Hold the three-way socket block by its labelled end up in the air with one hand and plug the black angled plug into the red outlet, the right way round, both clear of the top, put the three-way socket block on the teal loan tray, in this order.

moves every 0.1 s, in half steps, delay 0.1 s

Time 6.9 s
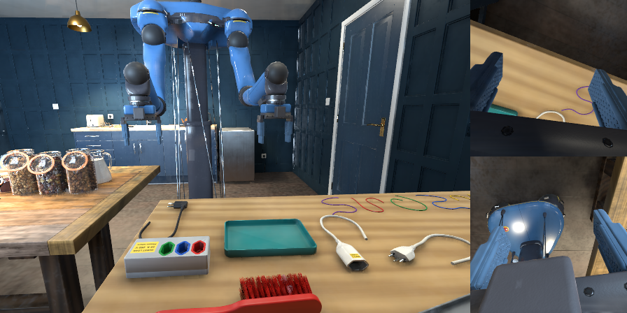C512 R418533442500600500403500474094e404499517 L533533448500600500597500525094e515487525

hold
B501500500
B504500500
B507500500
B511500500
B515500500
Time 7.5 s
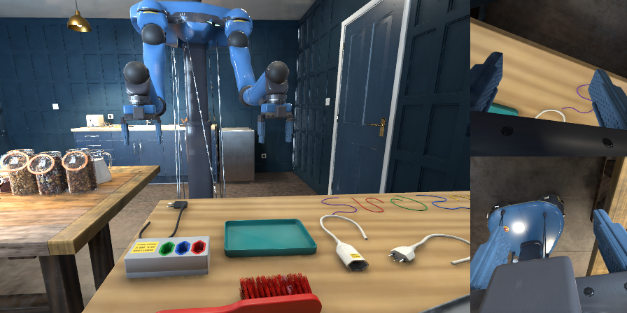C512 R418532441500600500403500474094e405499516 L534532447500600500597500526094e515487524

B518500500
B521500500
B524501500
L500500500 B526501500
B528500500
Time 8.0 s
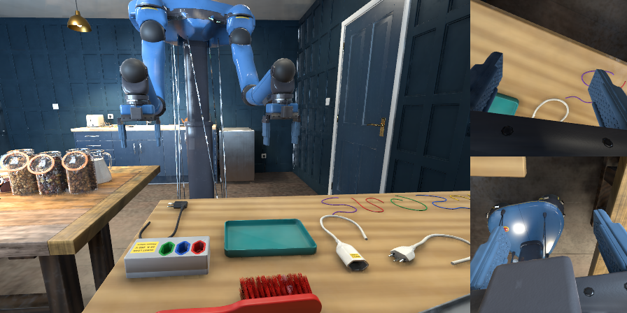C512 R421533429500600500403500474094e407499506 L537532435500600500597500525094e518487513

B530500500
B532500500
B533500500
B533500500
B533501500
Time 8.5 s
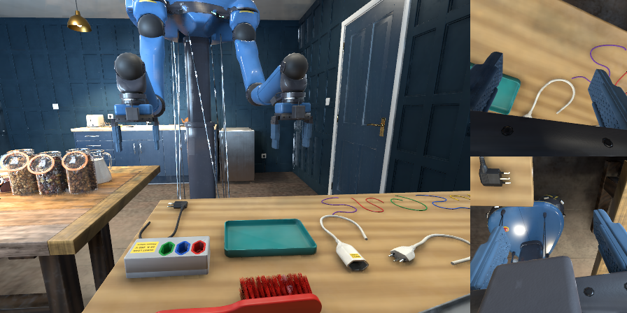C512 R426533413500600500403500474094e412499489 L541533419500600500597500526094e523487497

B534501500
B533500500
B531500500
B530500500
B529501500
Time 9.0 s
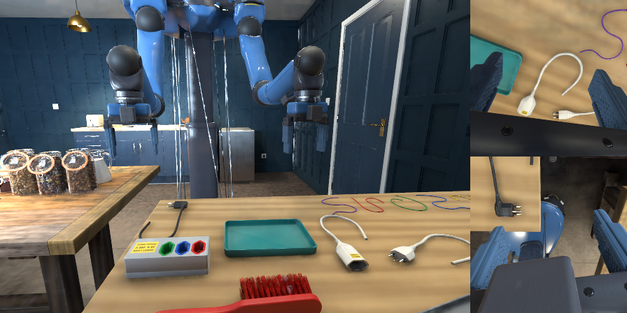C512 R431533395500600500403500474094e417499472 L546533401500600500597500526094e527487480

B527500500
B524500500
B521500500
B518501500
B515500500
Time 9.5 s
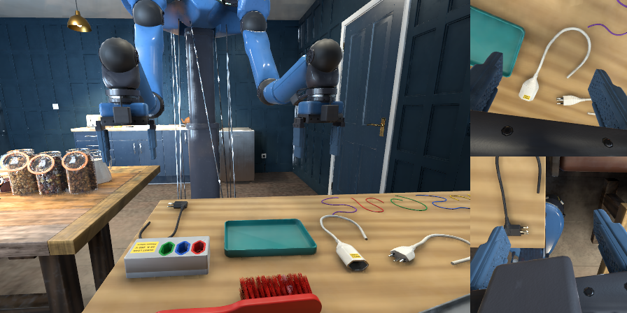C512 R435533382500600500403500474094e421499458 L550533388500600500597500525094e531487466

B512500500
B508500500
B505500500
hold
hold
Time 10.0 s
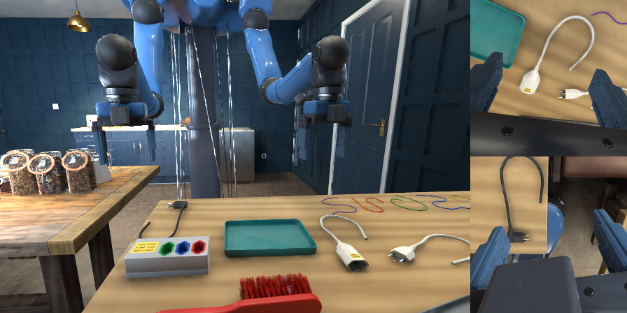C512 R436533377500600500403500474094e422499452 L551533383500600500597500526094e533487460

hold
R496498501500500500490 L475500509500502500460
R492500498 L449502515500504500460
R489500495 L427502522500504500460
R484500496 L411502528500506500500
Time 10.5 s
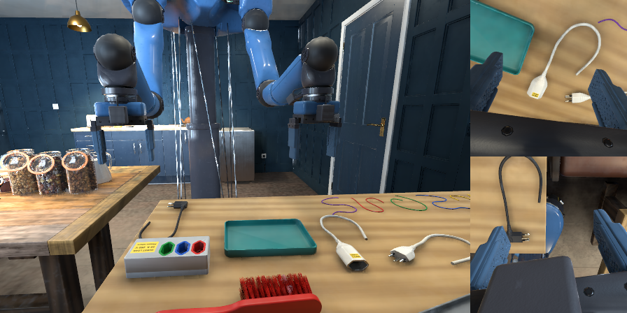C512 R435533377500600500403500475090e422499452 L544533386500600500597500524090e530489462

R482500498 L404504531500506500460
R480498497 L402504530500506500460
R479498495 L404504531500506500469
R477500493 L406504531501506502500
R475500492 L407504529501506502500
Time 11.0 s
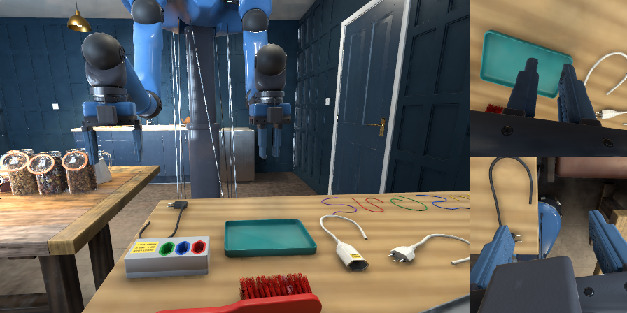C512 R429533376500600500403500474084e420498451 L517534394501600500598499518023e520495471

R473500494 L405504529500506500500
R473500494 L403504528500506500500
R475500494 L403502528500506502500
R477498494 L404502531501506502500
R479498495 L406504531502506500500
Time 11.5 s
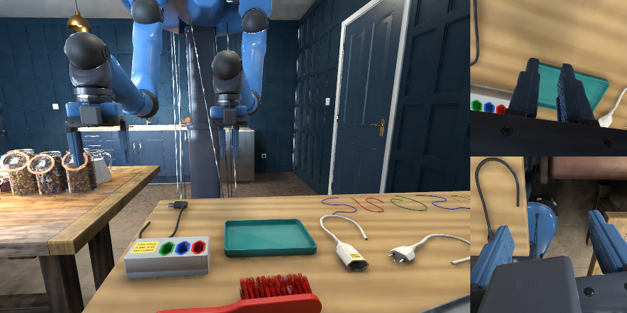C512 R422533374500600500403500474084e418498450 L491535402500600500599500512023e512497477

R481498493 L405504529500508500500
R485500494 L405504529500508502500
R486500497 L407502529500506502500
R488500497 L411502528500504500500
R492498498 L429502522500504500500
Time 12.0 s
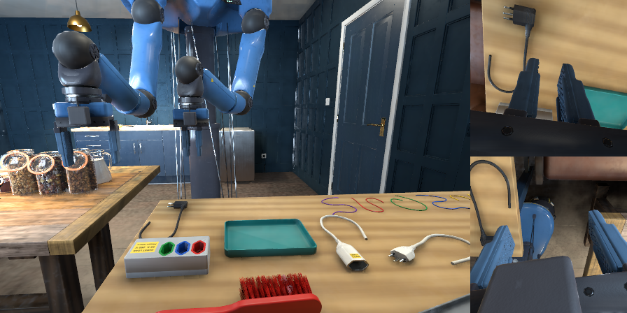C512 R417533373500600500403500474084e417497449 L465536411500600500600500506023e503497479

R494498499 L451502515500504502500
R496500499 L475500509
R500500500 L493500503
hold
hold
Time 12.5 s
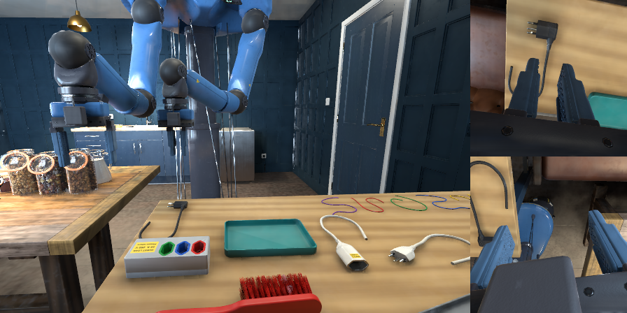C512 R416533372500600500403500474084e416497449 L455536414500600499600500504023e498496479

hold
R500508502e500508500 L500506500e500506498
R500520500e500522500 L500520500e499520498
R500534500e500536500 L500534500e500534498
R500544500e500542502 L500546500e500540500
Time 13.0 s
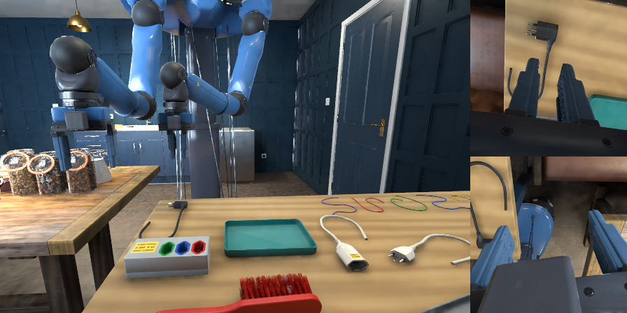C512 R416536372500600500403500474084e416499449 L456540414500600499600500504023e498498479

R500552500e499542504 L500552500e500542500
R500546500e500542502 L500546500e500540500
R500540500e500540500 L500540502500500500500e500540500
R500538500e500540500 L500538502e500540500
R500538500e500540500 L500538500e500540500
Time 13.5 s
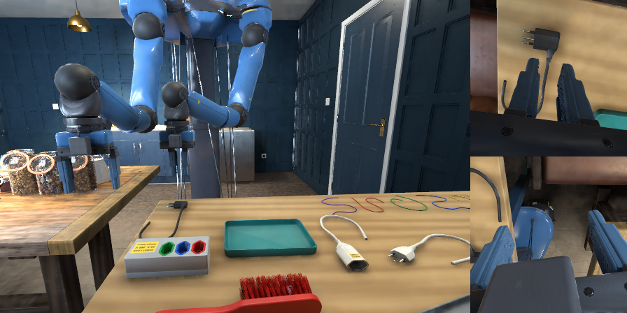C512 R416549372500600500403500474084e416511449 L456553414500600500600500504023e499509479

R500538500e500540500 L500538500e500540500
R500538500e500540500 L500538500e500540500
R500538500e500540500 L502538500e500540500
R500536502e500540500 L500536500e500540498
R500528502e500540498 L500528500e499538498
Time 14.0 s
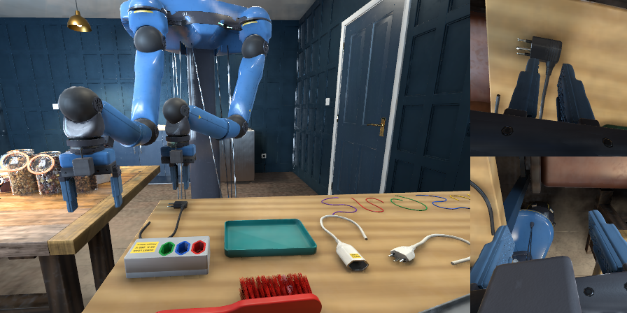C512 R416560372500600500403500474084e416522449 L456564414500600500600500504023e499520479

R500514500e500524498 L500514500e499524498
hold
hold
R501500502 L500500502
hold
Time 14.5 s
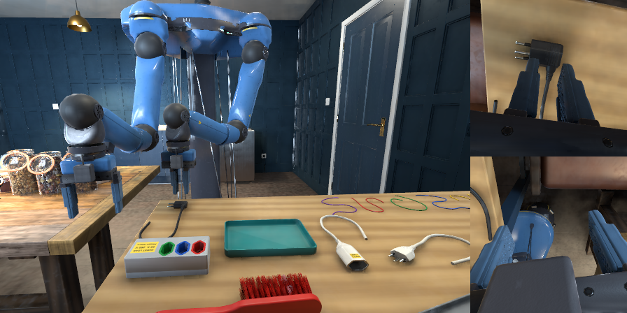C512 R416563372500600500403500474084e416527448 L456566414500600500600500504023e498525479

hold
L504510484
L508520465
L509532461
L509542469
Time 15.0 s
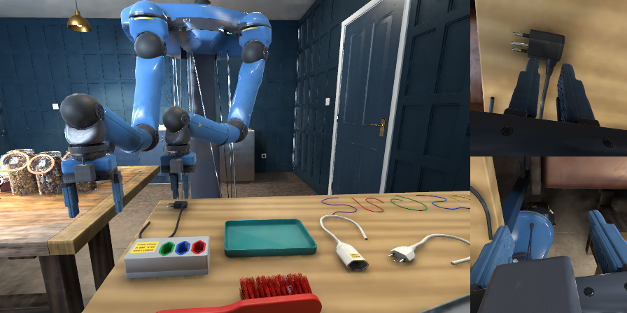C512 R416562372500600500403500474084e416527449 L457569409500600500600500504023e498524477

L506542485500500500500
L501532496
L500518502
hold
hold
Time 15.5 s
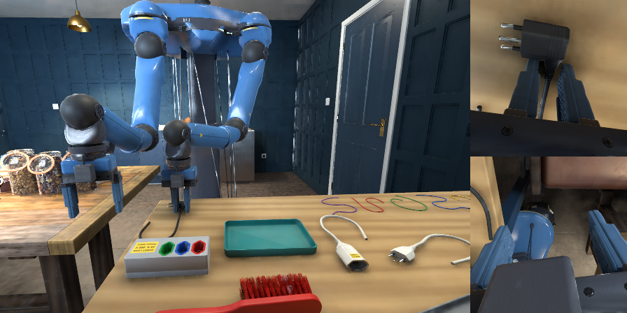C512 R416562372500600500403500474084e416527449 L457578406500600500600500504023e498523475

L500500500500500500477
hold
hold
hold
hold
hold
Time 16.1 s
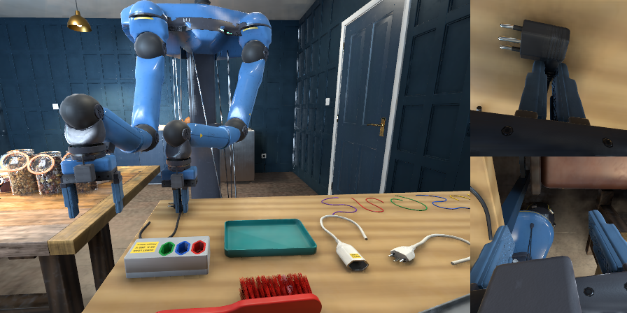C512 R416563372500600500403500474084e416527449 L457578406500600500600500504011e498524475

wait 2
R508498494500492500500 L502474492503490505500
R519496488500482500500 L504446482507480512500
R529494482500472500500 L506422473510474517500
R534492477500466500500 L511412470514466520500
R539492474500462500500 L516418469517458523500
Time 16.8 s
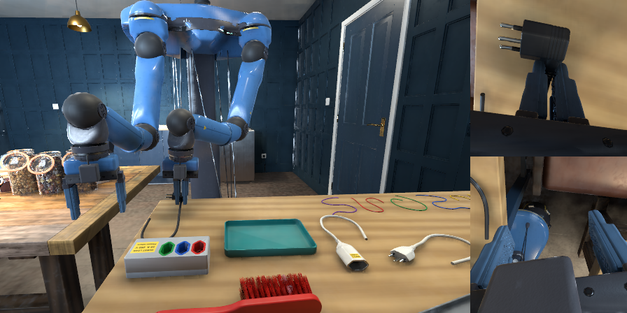C512 R420562370500600500407500462084e417526446 L458568403492600504598507517010e499522470

R541492475500460500500 L520432470521454524500
R541490475498458500500 L521448472525452524500
R541490475498460500500 L521460474525452524500
R541492475500460500500 L522466476525452524500
R539490472500460500500 L524466477527454525500
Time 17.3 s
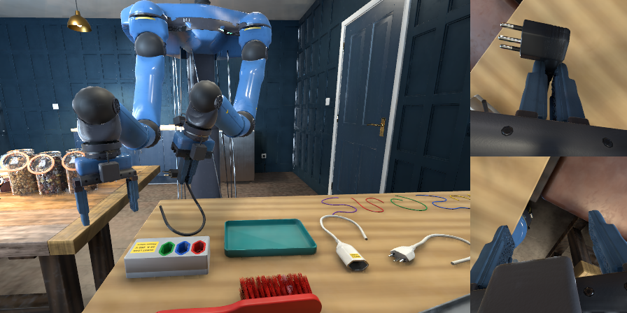C512 R431560363500600500428500430084e422522439 L463550394466593515578519560010e505516459

R541490473500460500500 L524464475529454523500
R541490475500460500500 L525462473529454523500
R541492475500460498500 L527460473531456524500
R539494472500460498500 L531458474533458524500
R539496472498460500500 L531456472533458524500
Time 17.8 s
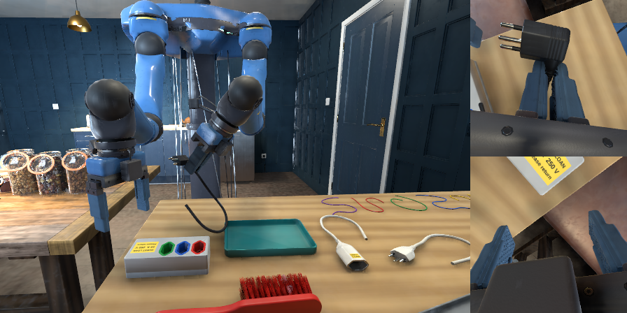C512 R442557355500600501460500408084e427516431 L470540387439577519540510591010e514513454

R539498474498460500500 L534452471535460525500
R539504476500462500500 L537450474537462527500
R534508479500466500500 L537452476535464527500
R526510486498474500500 L530462478528474521500
R517508490498484500500 L522472485521482515500
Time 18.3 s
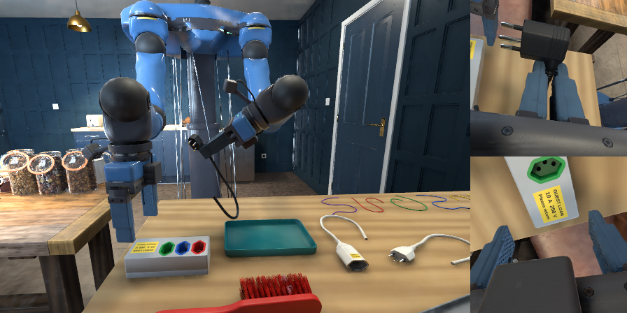C512 R453558348500600501496501400084e432510424 L480527379416553513504482598010e524510450

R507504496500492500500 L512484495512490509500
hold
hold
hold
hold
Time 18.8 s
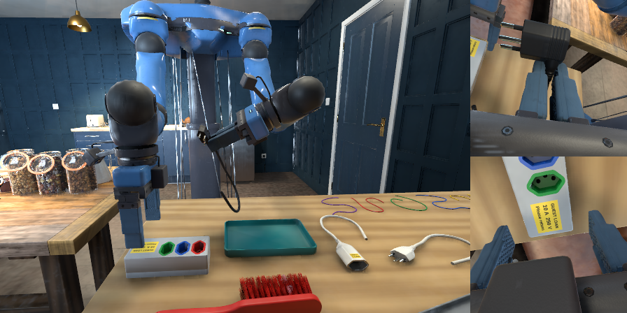C512 R455559346500600500505500400084e434508423 L483523377412546511498472596010e527509449

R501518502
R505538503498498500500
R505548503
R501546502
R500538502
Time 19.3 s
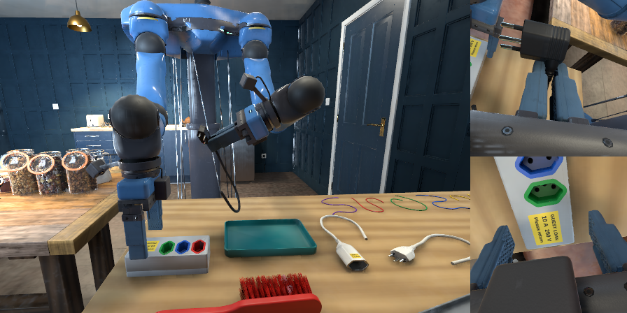C512 R456566347500600500505500400084e434509424 L483523377412546511498472596010e527509449

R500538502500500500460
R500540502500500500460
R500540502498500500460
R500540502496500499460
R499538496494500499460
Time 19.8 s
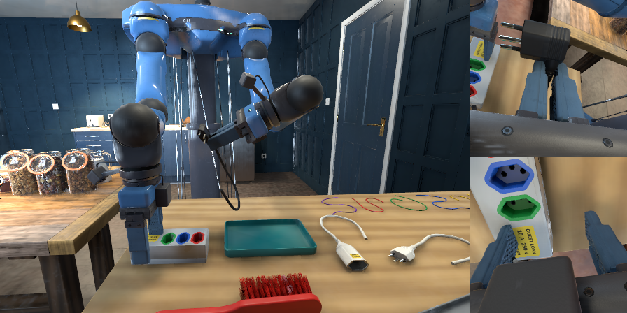C512 R456568348500600502505502400068e434507422 L483523379412546511498472596010e527509449

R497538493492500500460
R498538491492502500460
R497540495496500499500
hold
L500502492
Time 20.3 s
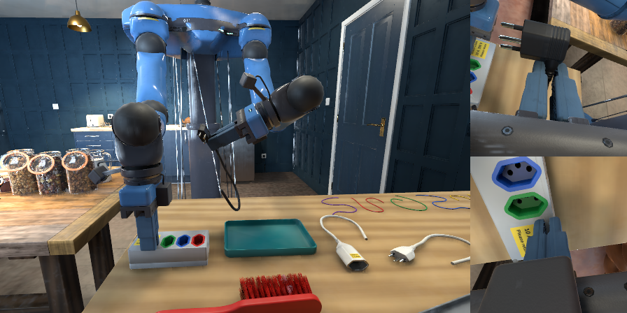C512 R456568347500600500505500400000e434508423 L483523378412546511498472596010e527509449

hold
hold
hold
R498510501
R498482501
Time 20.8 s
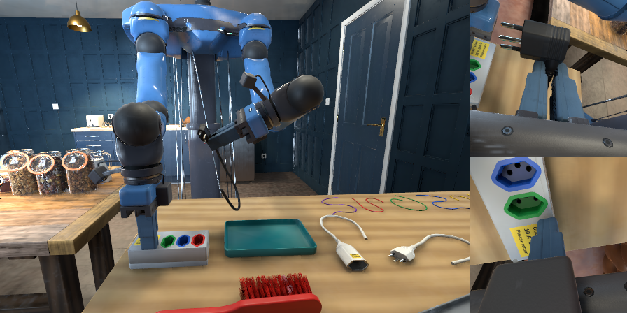C512 R456568347500600499505499400000e434508423 L483523378412546511498472596010e527509449

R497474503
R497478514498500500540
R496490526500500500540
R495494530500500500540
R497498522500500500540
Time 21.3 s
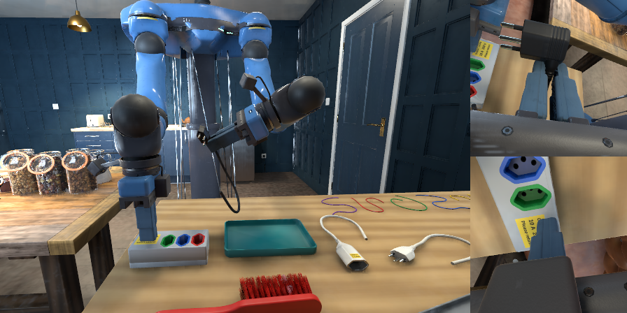C512 R455564349500600500505500400000e433512426 L483523377412546511498472596010e527509449

R497502514500500500540
R499504506502500500540
R500502502502500500540
R500498500500500500531
hold
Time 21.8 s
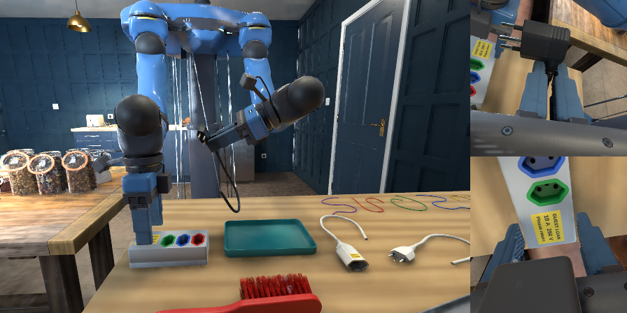C512 R455565353500600500505500400067e432514429 L483523377412546511498472596010e527509449

hold
hold
R500520502
R499538504
R499542504
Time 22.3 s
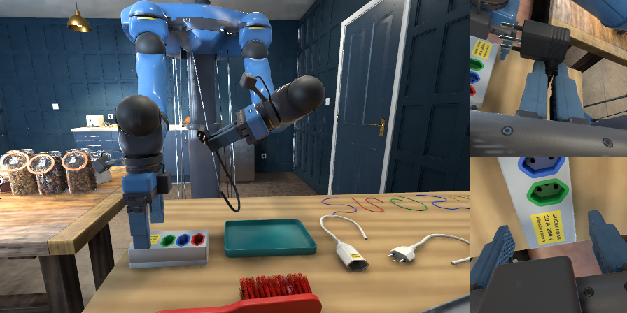C512 R455566353500600500505500400083e432514430 L483523377412546511498472596010e527509449

R500534502
R500520500
hold
hold
R500498502500500500460
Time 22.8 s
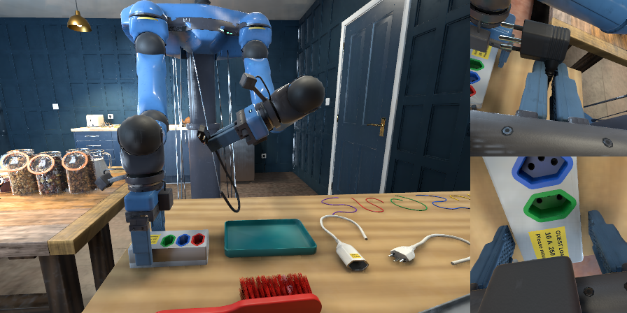C512 R455573353500600500505500400083e432515430 L483523377412546511498472596010e527509449

R500500502500500500460
R500500500500500500460
hold
R500498500500500500460
R500500502500500500460
R500500502500500500490
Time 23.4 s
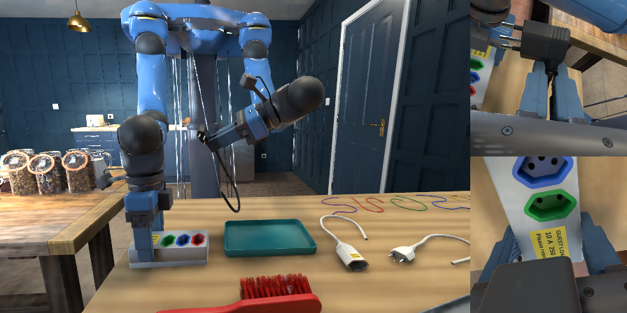C512 R455573354500600500505500400063e432515430 L483523377412546511498472596010e527509449

R500500502500500500490
R500500500500500500490
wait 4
R500476500 L504492509507496506500
R501450502498500500500 L508484516518492512500
R506428508492500500500 L514476526526488519500
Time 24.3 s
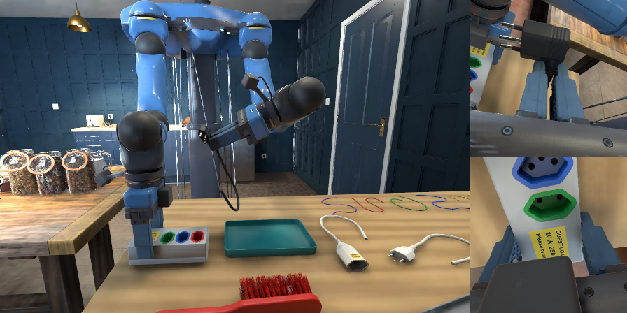C512 R454570353500600500505500400063e432515430 L483522378410543511496468595010e527510450

R512416517484500500500 L517468531531486524500
R520412527471502499500 L520464536535484527500
R525416535463502499500 L520464536537484527500
R526418539459502499500 L519466533537484527500
R526418539460502497500 L518466529537484527500
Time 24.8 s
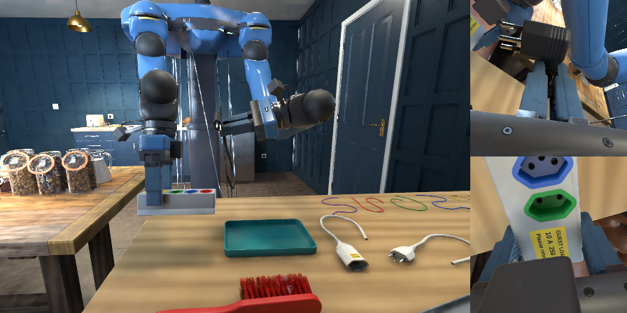C512 R459548360500597475504475403063e433522441 L489514387402518507494438579010e531516458

R526420537459500499500 L514470526537484525500
R525424535459500499500 L507476522532486522500
R520440529469502499500 L491490510519490515500
R514458520480502499500 L478502499
R506480508488500499500 L481506495501500502500
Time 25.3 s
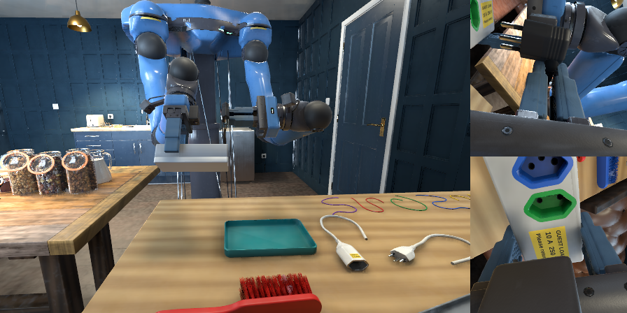C512 R466528369500583444503444417063e433528456 L490508392400499497499419559010e531523470

R502494500
hold
hold
hold
hold
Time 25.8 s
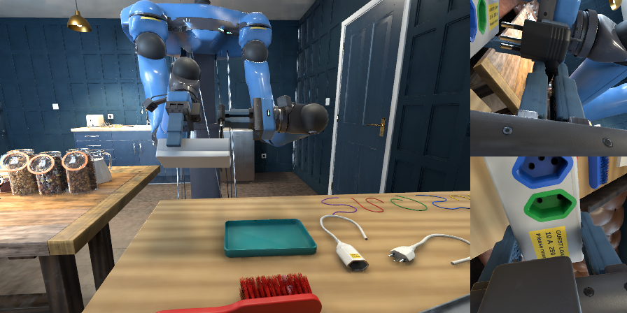C512 R466527370501581441503441419063e433529458 L488509391400499497499419559010e530524470

hold
L500498500
hold
hold
hold
L500518490
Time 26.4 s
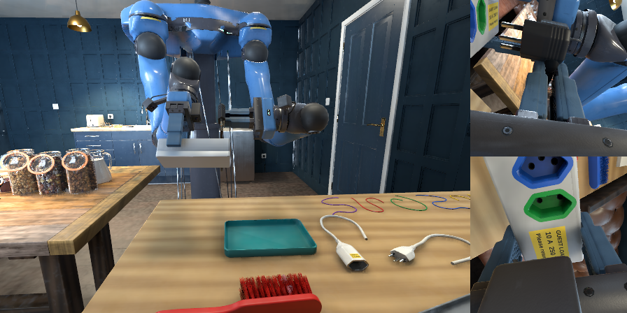C512 R466527370501581441503441419063e433529457 L488509391400499497499419559010e530524470

L500540475
R500500500500500498500 L499544471
L500538473
L501530480
L499522485
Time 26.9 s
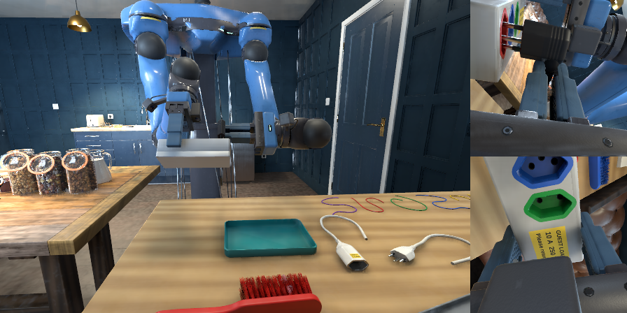C512 R466527369501581441503441419063e433529457 L488518385400498498500419559010e530521465

L498516489
L499510494
L501504496
L500502498
hold
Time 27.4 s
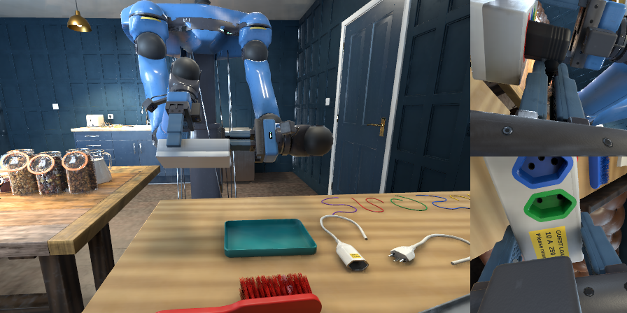C512 R466527370501581441502441419063e433529457 L488521382400499498500419559010e531519462

R500496502
hold
hold
L501498502500500500510
L501500502500500500506
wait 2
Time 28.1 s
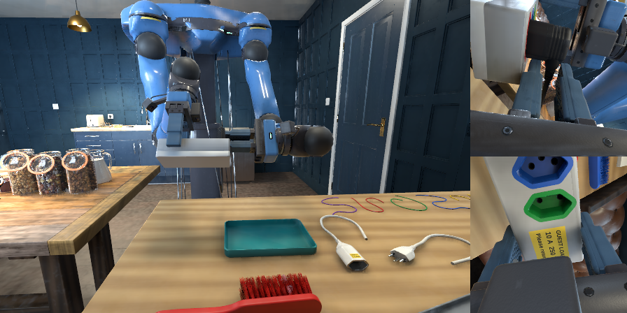C512 R466527370501581441503441419063e433529457 L488522383400498498500419559019e531519462

L502498500
L512498501
L526498502
L536500502
L541500499500500500540
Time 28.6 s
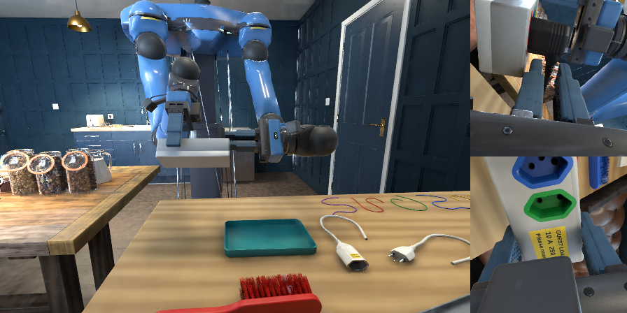C512 R466527370501581441503441419063e433529457 L492522383400499497500419559016e532519462

L529500488
L514502477500500500540
L504502466500500498540
L501502461500500498540
L498502465500500500540
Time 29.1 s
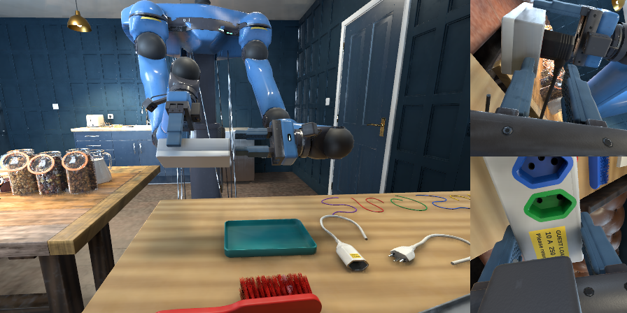C512 R466527370501581441503441419063e433529457 L498522377400499498499419559039e536514456

L496502474500500500540
L497500487500500500533
hold
hold
L496500501
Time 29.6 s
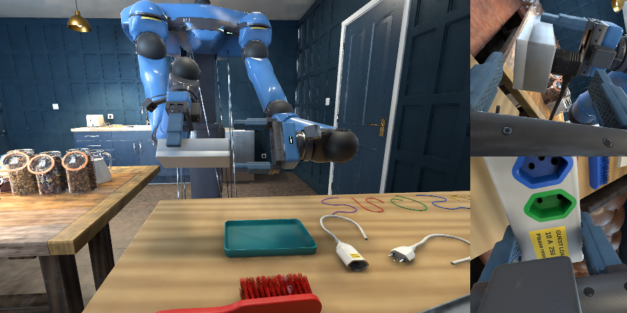C512 R466527370501581441503441419063e433529457 L497523372400498498500419559094e537507449

L482500500
L465500500
L451498499
L445498499
L449498500
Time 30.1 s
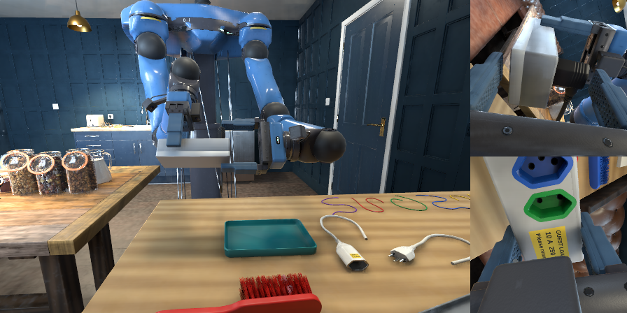C512 R466527370501581441503441419063e433529457 L489523372400499498500419559094e533509450

L461498501500500500491
L478500499
L495502497500498500481
L501504496
L501506496500500500500
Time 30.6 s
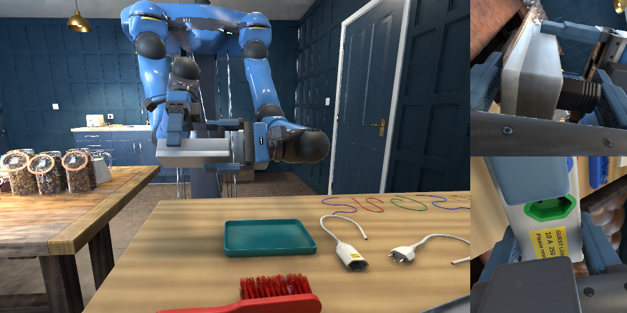C512 R466527370501581441503441419063e433529457 L482523371400499497499419559088e529510451

hold
L498504500500500500460
L500504500500500500460
L497500503500502500460
L499500504500500500460
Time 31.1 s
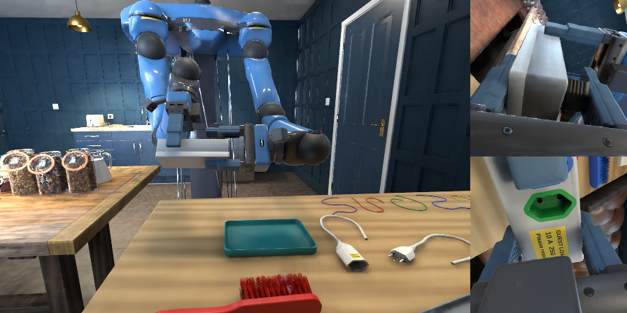C512 R466527370500581441503441419063e433529458 L482524370400499497500419559067e529509450

L499500504500500500460
hold
L498500501
hold
hold
hold
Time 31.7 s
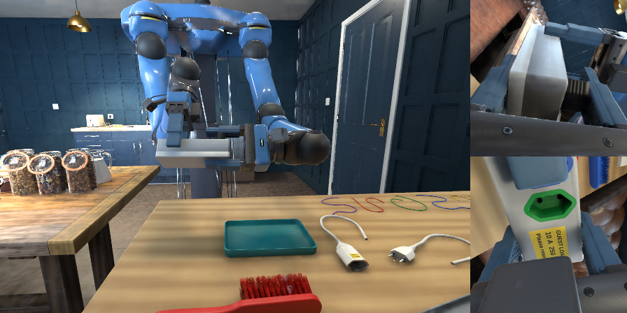C512 R466527370501581441503441419063e433529458 L482524370400499497499419558067e529509450

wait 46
L500500502500502500517
hold
hold
hold
L500498502
hold
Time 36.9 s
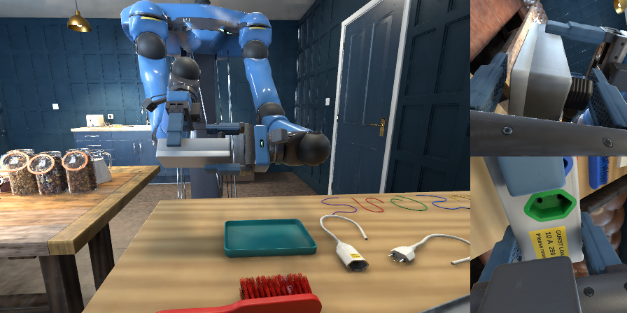C512 R466527370501581441503441419063e433529457 L482524370400499498500419558084e529509450

hold
R481500502 L520498501
R461502499502500500500 L547498503
R492516498515500499500 L572494509
R548534497529500501500 L586488518
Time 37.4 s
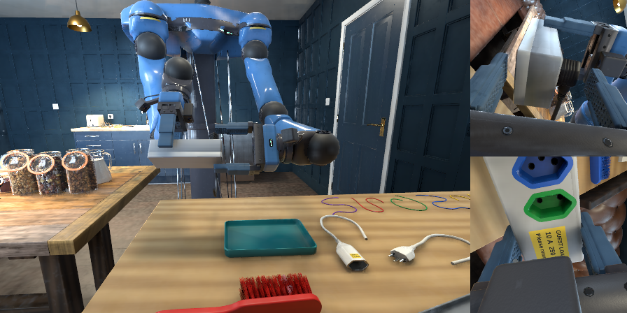C512 R462528369501582443503443418063e431529458 L488524371400499498500419558084e532508449

R583540497535500500500 L580470535
R589548496538502505500 L564446558
R593546499538500505500 L548436573
R587552498537506511500 L530426583
R587550496535508510500 L528432581
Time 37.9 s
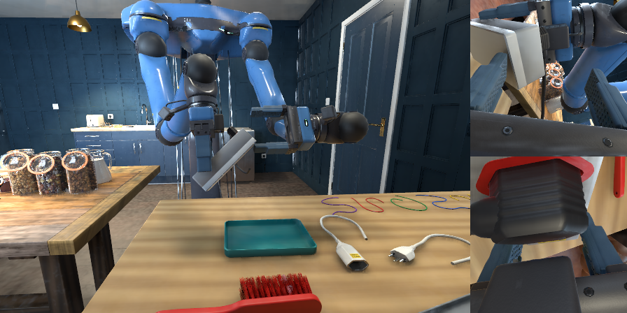C512 R484538369506596472506472404064e441522445 L509513383400502494495418558087e539516460

R585562497534510514500 L524426580
R584572501527504517460 L515444559
R547548501514502511460 L509472531
R514520501504500507460 L504490511
R500502502499500504500
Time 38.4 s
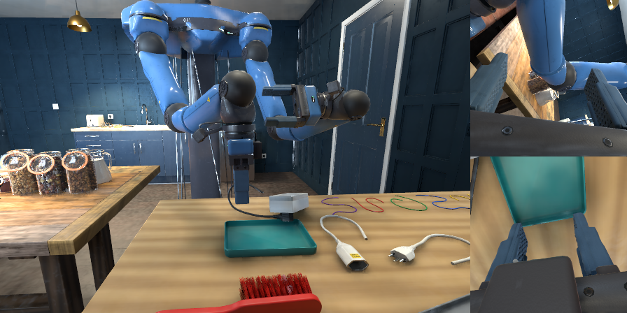C512 R501552367502600495504495400046e453509434 L517501397400500497498419558084e541521469

R498498501498500500461
hold
hold
hold
hold
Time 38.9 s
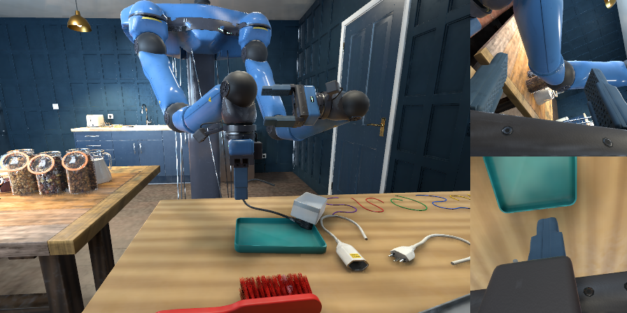C512 R501552368501600495504495400000e454509434 L516501398400499498500419558084e541521469

hold
hold
hold
hold
R505494505507500487540 L500518492499496487505
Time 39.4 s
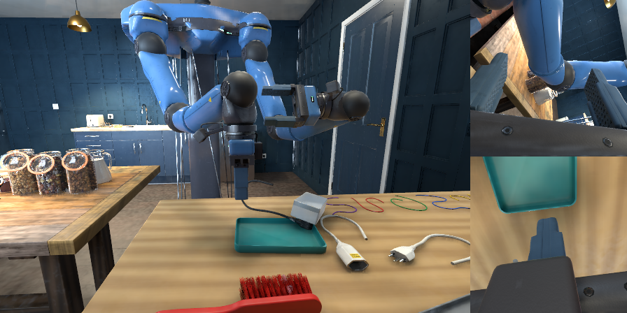C512 R501552368501600495504495400000e454509434 L516501397400499498500419558084e541521469

R508490510516500475540 L501540480496490472500
R509484514523500464540 L505556472493488459500
R512480519529498455540 L512568468494486449500
R514478520532498452540 L524570467494484445500
R514476518532500452540 L536566469493484445500
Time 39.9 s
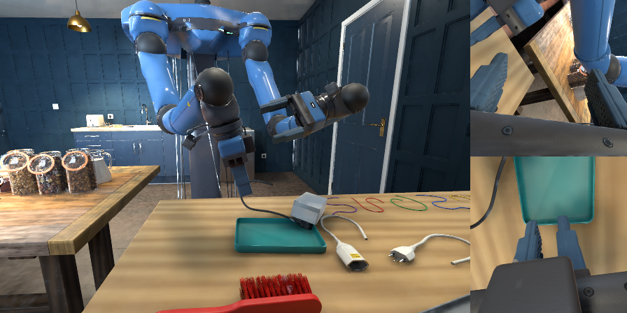C512 R504549371531594514506512401028e448510432 L518515391406532487467427560084e541520468

R514474518532500452540 L548562472493486445500
R512472519530498450538 L557558475494488445500
R512470519530498450500 L567550479497488444500
R510470517532500452500 L574544485499488442500
R508470516532500452500 L575552495503490443500
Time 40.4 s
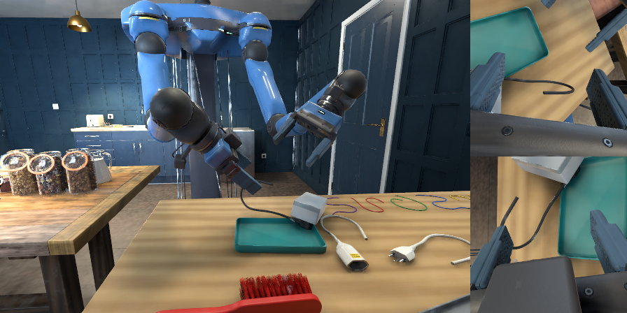C512 R508541376568563538518535408087e439512429 L533531384437573474429459557089e541519466

R507472514529500454500 L570564506507492446500
R505476512523500462500 L553578519511498455500
R504482509516500475500 L534584531516502467500
R501490504509500488500 L519572531515502479500
L511550523510502486500
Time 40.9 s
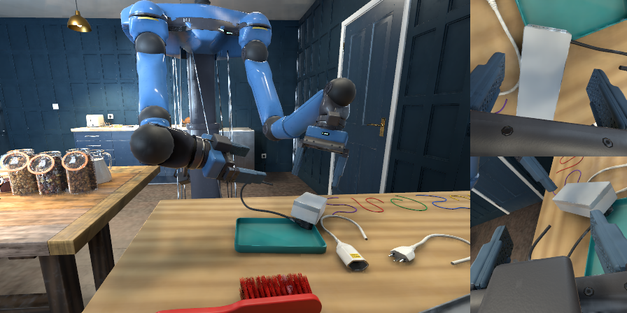C512 R509535379584527547532546417087e435512427 L548550387472594481416486553089e538522468

L505526514
hold
L500500500500500498500
hold
hold
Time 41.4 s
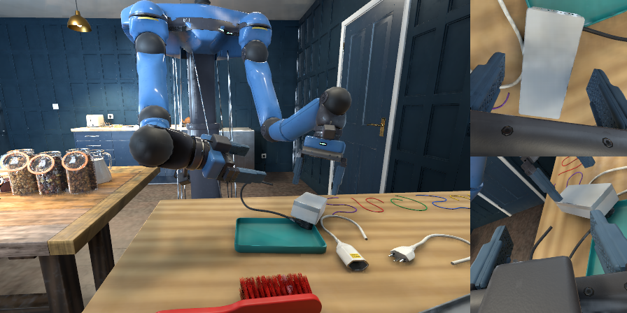C512 R509535379584527548532546417087e435511427 L549555390477596484416489554089e536523471

hold
hold
hold
L498500500
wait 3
L496516499501498502500
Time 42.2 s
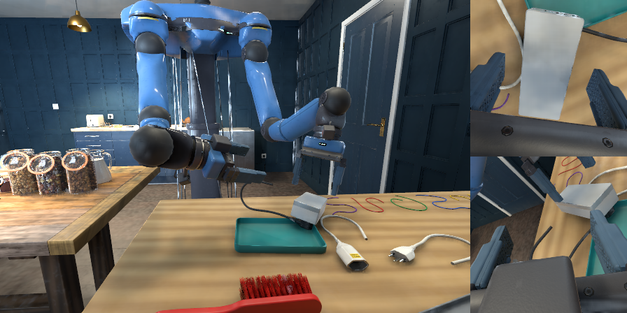C512 R509535379584527548532546417087e435511427 L549555389477596484416489554089e536523471

L492534498501498504500
L491542496501498504500
L491542496
L491534496
L493526496
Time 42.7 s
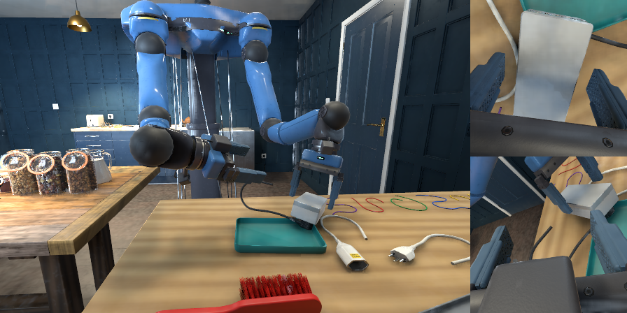C512 R509535379584527548532546417087e435511427 L547565389474595485416486552089e535524471

L497514497
hold
hold
L502498500500500500460
L500500500500500500460
L500500500500500500460
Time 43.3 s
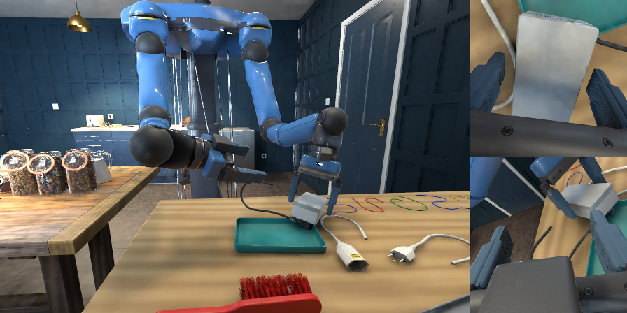C512 R509535379584527548532546417087e435511427 L546568388475595484416486552087e535524472

L500498500500500500460
L500498500500500500460
L500498500500500500490
L500498502500500500490
L500498502500500500490
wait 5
L500472500
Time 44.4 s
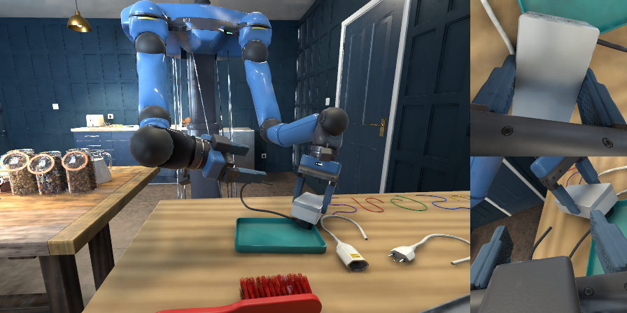C512 R509535379584527548532546417087e435511427 L546568388474595484416486552064e535524472

L500442500
L498424500497500503500
L494420499493500513500
L484434496483500529500
L477454493473500545500
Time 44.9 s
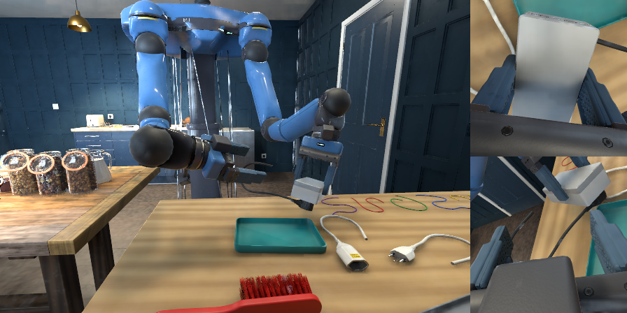C512 R509535379584527548532546417087e435511427 L546553388471594482416484552064e536523470

L475468492469500552500
L475470492469500554500
L475470494469500554500
L477470494467500554500
L479470495467498554500
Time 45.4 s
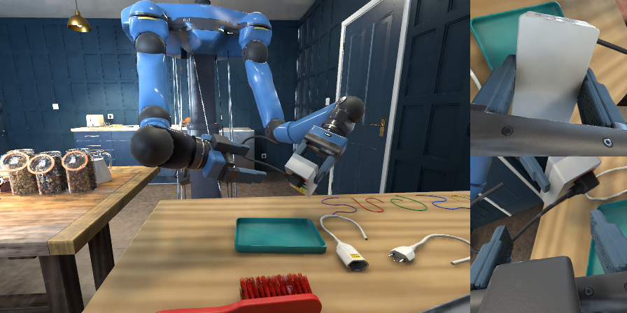C512 R509535379584527548532546417087e435511427 L539543386433562460429462560064e540525477

L481470495469498554500
L481468495469500554500
L482466498467500552500
L484466498467498552500
L486468499469500552500
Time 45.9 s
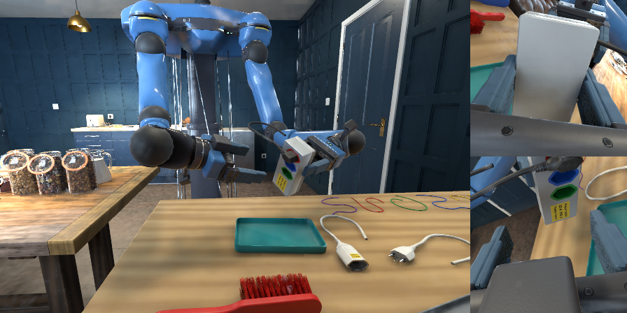C512 R509535379584527548532546417087e435511427 L533535384415508449452452573064e540527482

L490474500476500542500
L494480501483500529500
L498488501490500516500
hold
hold
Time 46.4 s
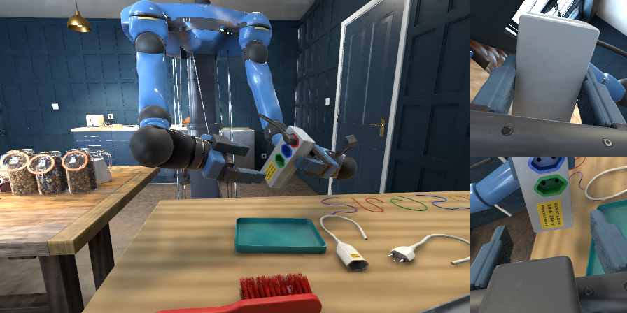C512 R509535379584527548532546417087e435511427 L531529384419469451468454583064e540526480

hold
hold
R523506514500500498500
R547512528
R558516534500500498500
R560516535500502498500
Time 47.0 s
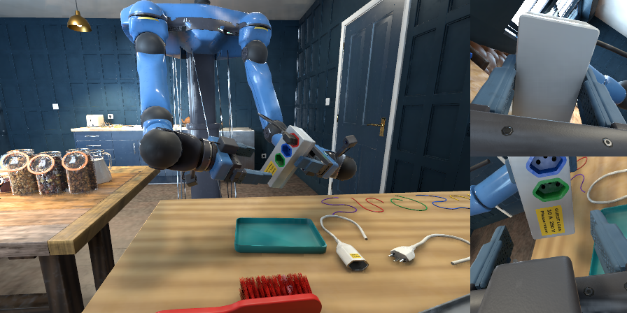C512 R514537382584526548533546418087e437512428 L531529384419469451468454583064e540526480

R550514530
R536510521
R518504510
hold
hold
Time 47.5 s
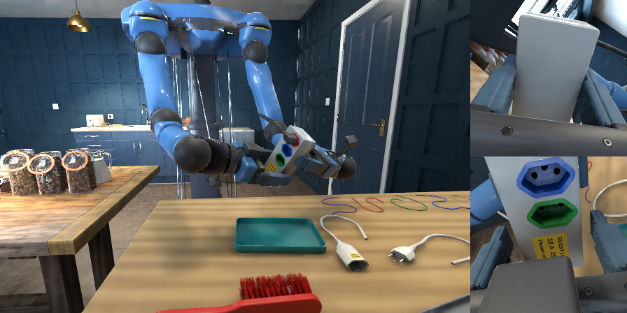C512 R526540389584525547532546417087e442513432 L531529384419469451468454583064e540526480

R498500500500500500460
R500500500500500500460
R500498502500500500460
hold
R500500500500500500460
R500500500500500500460
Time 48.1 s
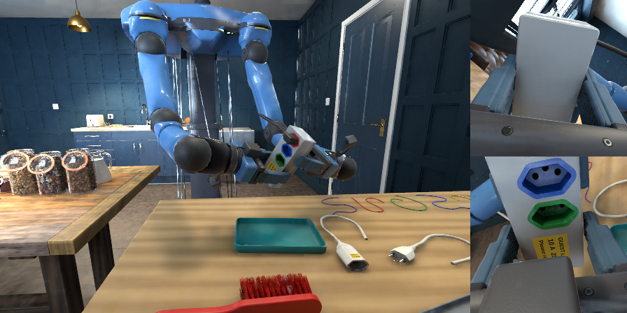C512 R526540389585525547532546417066e442513432 L531529384419469451468454583064e540526480

R500498502500500500490
R500498502500500500490
R500500502500500500490
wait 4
L500498500500498500521
hold
hold
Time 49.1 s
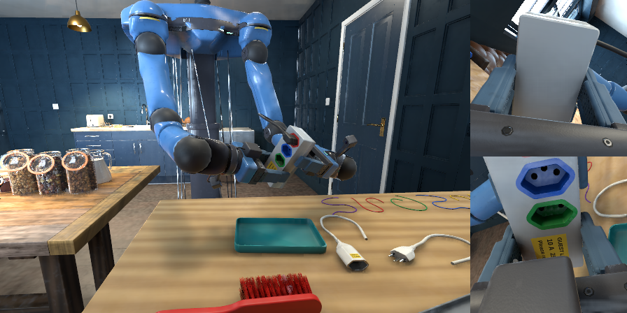C512 R526540388584525547532546418063e442513432 L531529384419469451468454582064e540527480

R500498500500500500500
hold
L498500501500500500500
hold
hold
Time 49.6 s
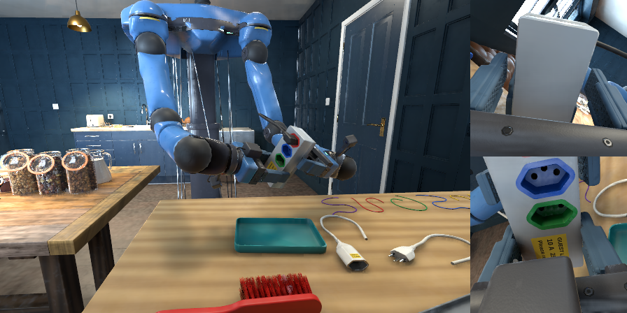C512 R526540388584525547532547418063e442513432 L531529384419469450467454582085e540527480

R489496495 L508504508
R471492483497500503500 L526510519
R466494478492500515500 L548516530
R478504478485500527500 L566520540
R490510481479502536500 L575518547
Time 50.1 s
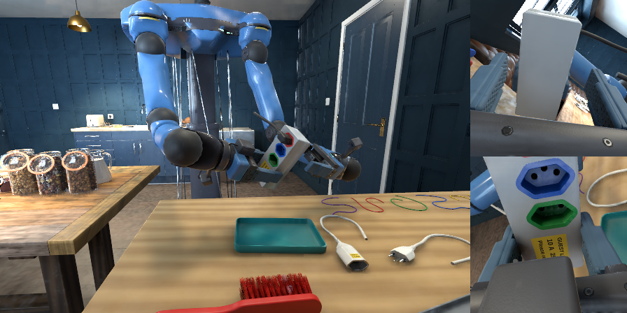C512 R521540385582534546528546416063e440513431 L539531389419469450467454582085e542526481

R494512482476502542500 L579510549
R493512484478500542500 L568504545
R492512484478500542500 L550500532
R490512483478502542500 L528500519
R490510481478502540500 L511500507
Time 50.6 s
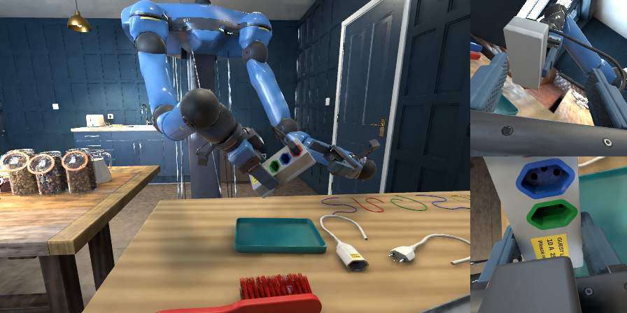C512 R518544380561572534511534407063e445511430 L557534400419469450467454582085e551524482

R490510481478502540500
R490510481476500540500
R490514481478500540500 L500498502
R490520483479502538500
R489530485479502536500
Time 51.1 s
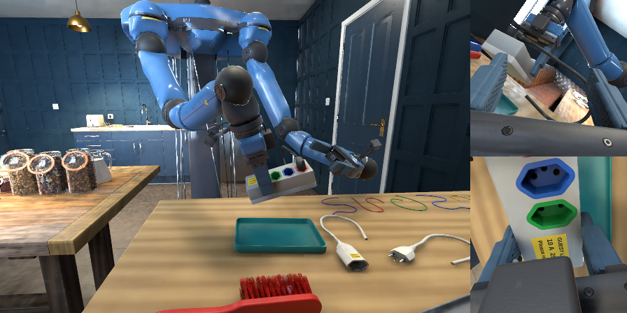C512 R515548374528595516499517401063e453506430 L558534400419469450467454582085e552523482

R489546485482500535500
R493552488485500527500
R494548490487500520500
R495534495491500512500
R499514498497500505500
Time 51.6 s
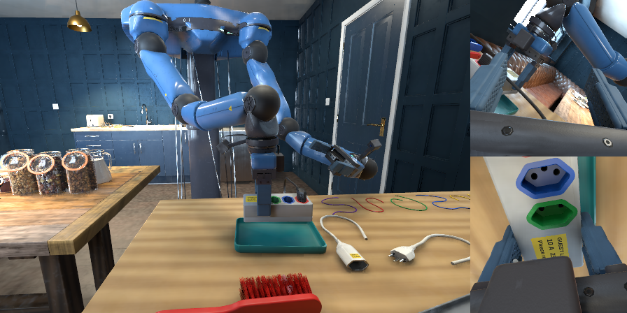C512 R513560371501600501496501400063e461502431 L558534400419469450467454582085e552523482

hold
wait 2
R500498502
R500500502
R500516502
R500534502500500498500
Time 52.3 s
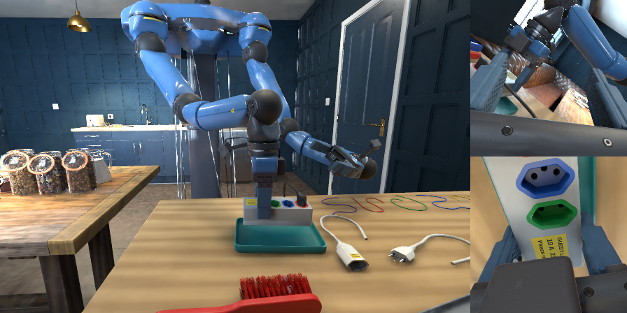C512 R513561371500600500496500400063e462502431 L558534400419469450467454582085e552523482

R500542500
R500540500
R502528500
R502518500
hold
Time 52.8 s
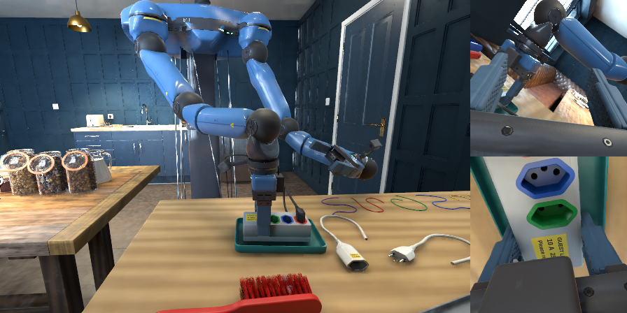C512 R513572371500600501496501400063e462501431 L558534400419469450467454582085e552523482

hold
hold
hold
R498502501500502500517
hold
hold
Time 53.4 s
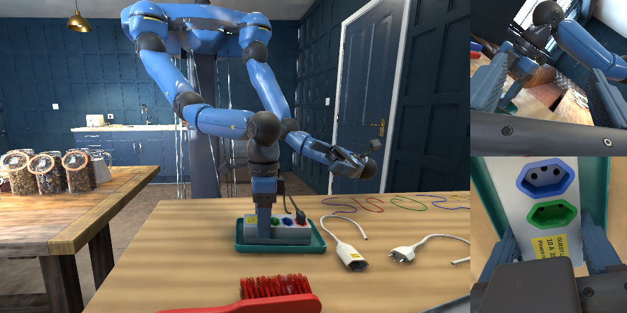C512 R513572371500600500496500400063e462501431 L558534400419469450467454582085e552523482

hold
R500500500
hold
R500488500
R500466500
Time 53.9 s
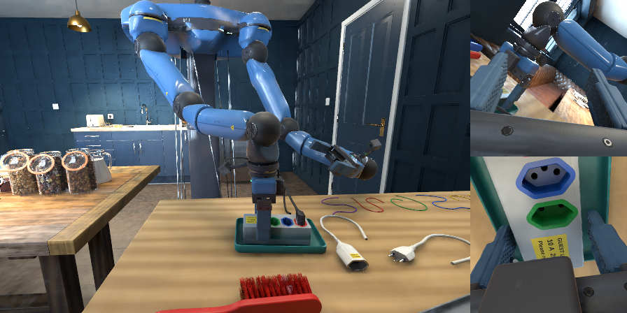C512 R513573371500600501495501400080e462501431 L558534400419469450467454582085e552523482

R500440500
R500418500
R500406500
R500404500
R500414500
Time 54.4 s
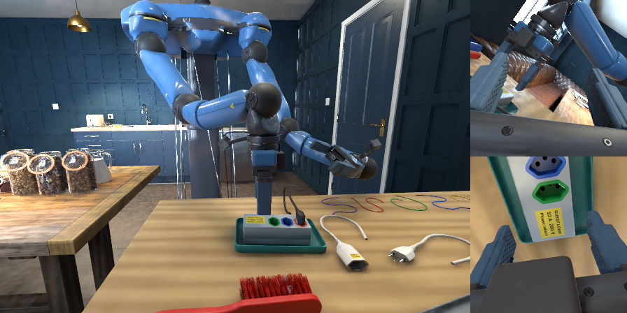C512 R513555371500600500495500400080e461502432 L558534400419469450467454582085e552523482

R500436500
R500460500
R500482500
hold
hold
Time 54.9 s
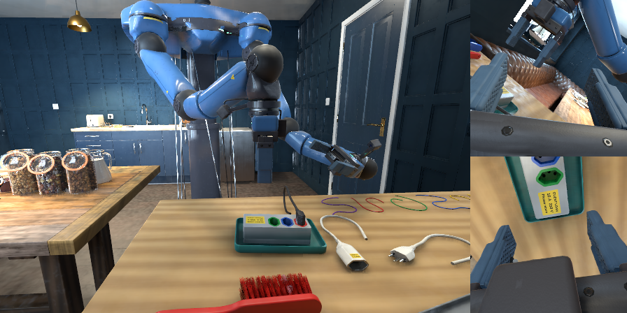C512 R513540371500600500495500400080e463500430 L558534400419469450467454582085e552523482

hold
hold
hold
hold
hold
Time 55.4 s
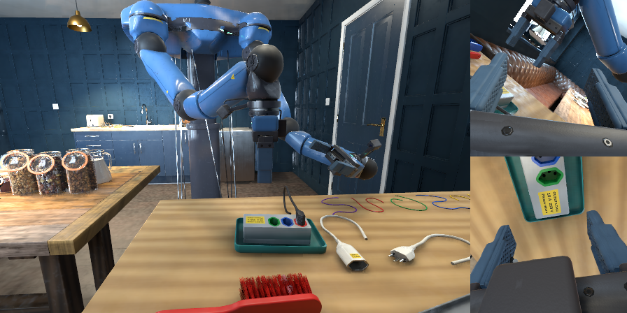C512 R513540371500600501495501400080e463499430 L558534400419469450467454582085e552523482

hold
hold
hold
hold
hold
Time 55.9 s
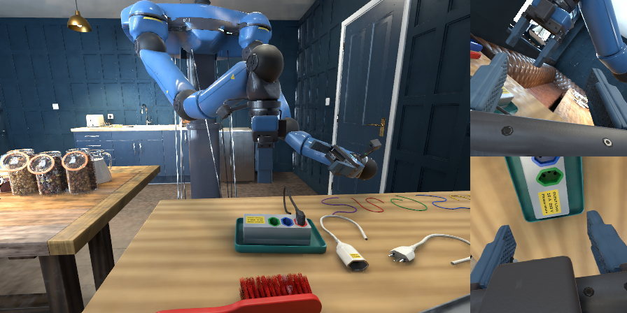C512 R513540371500600501495501400080e463499430 L558534400419469450467454582085e552523482

done
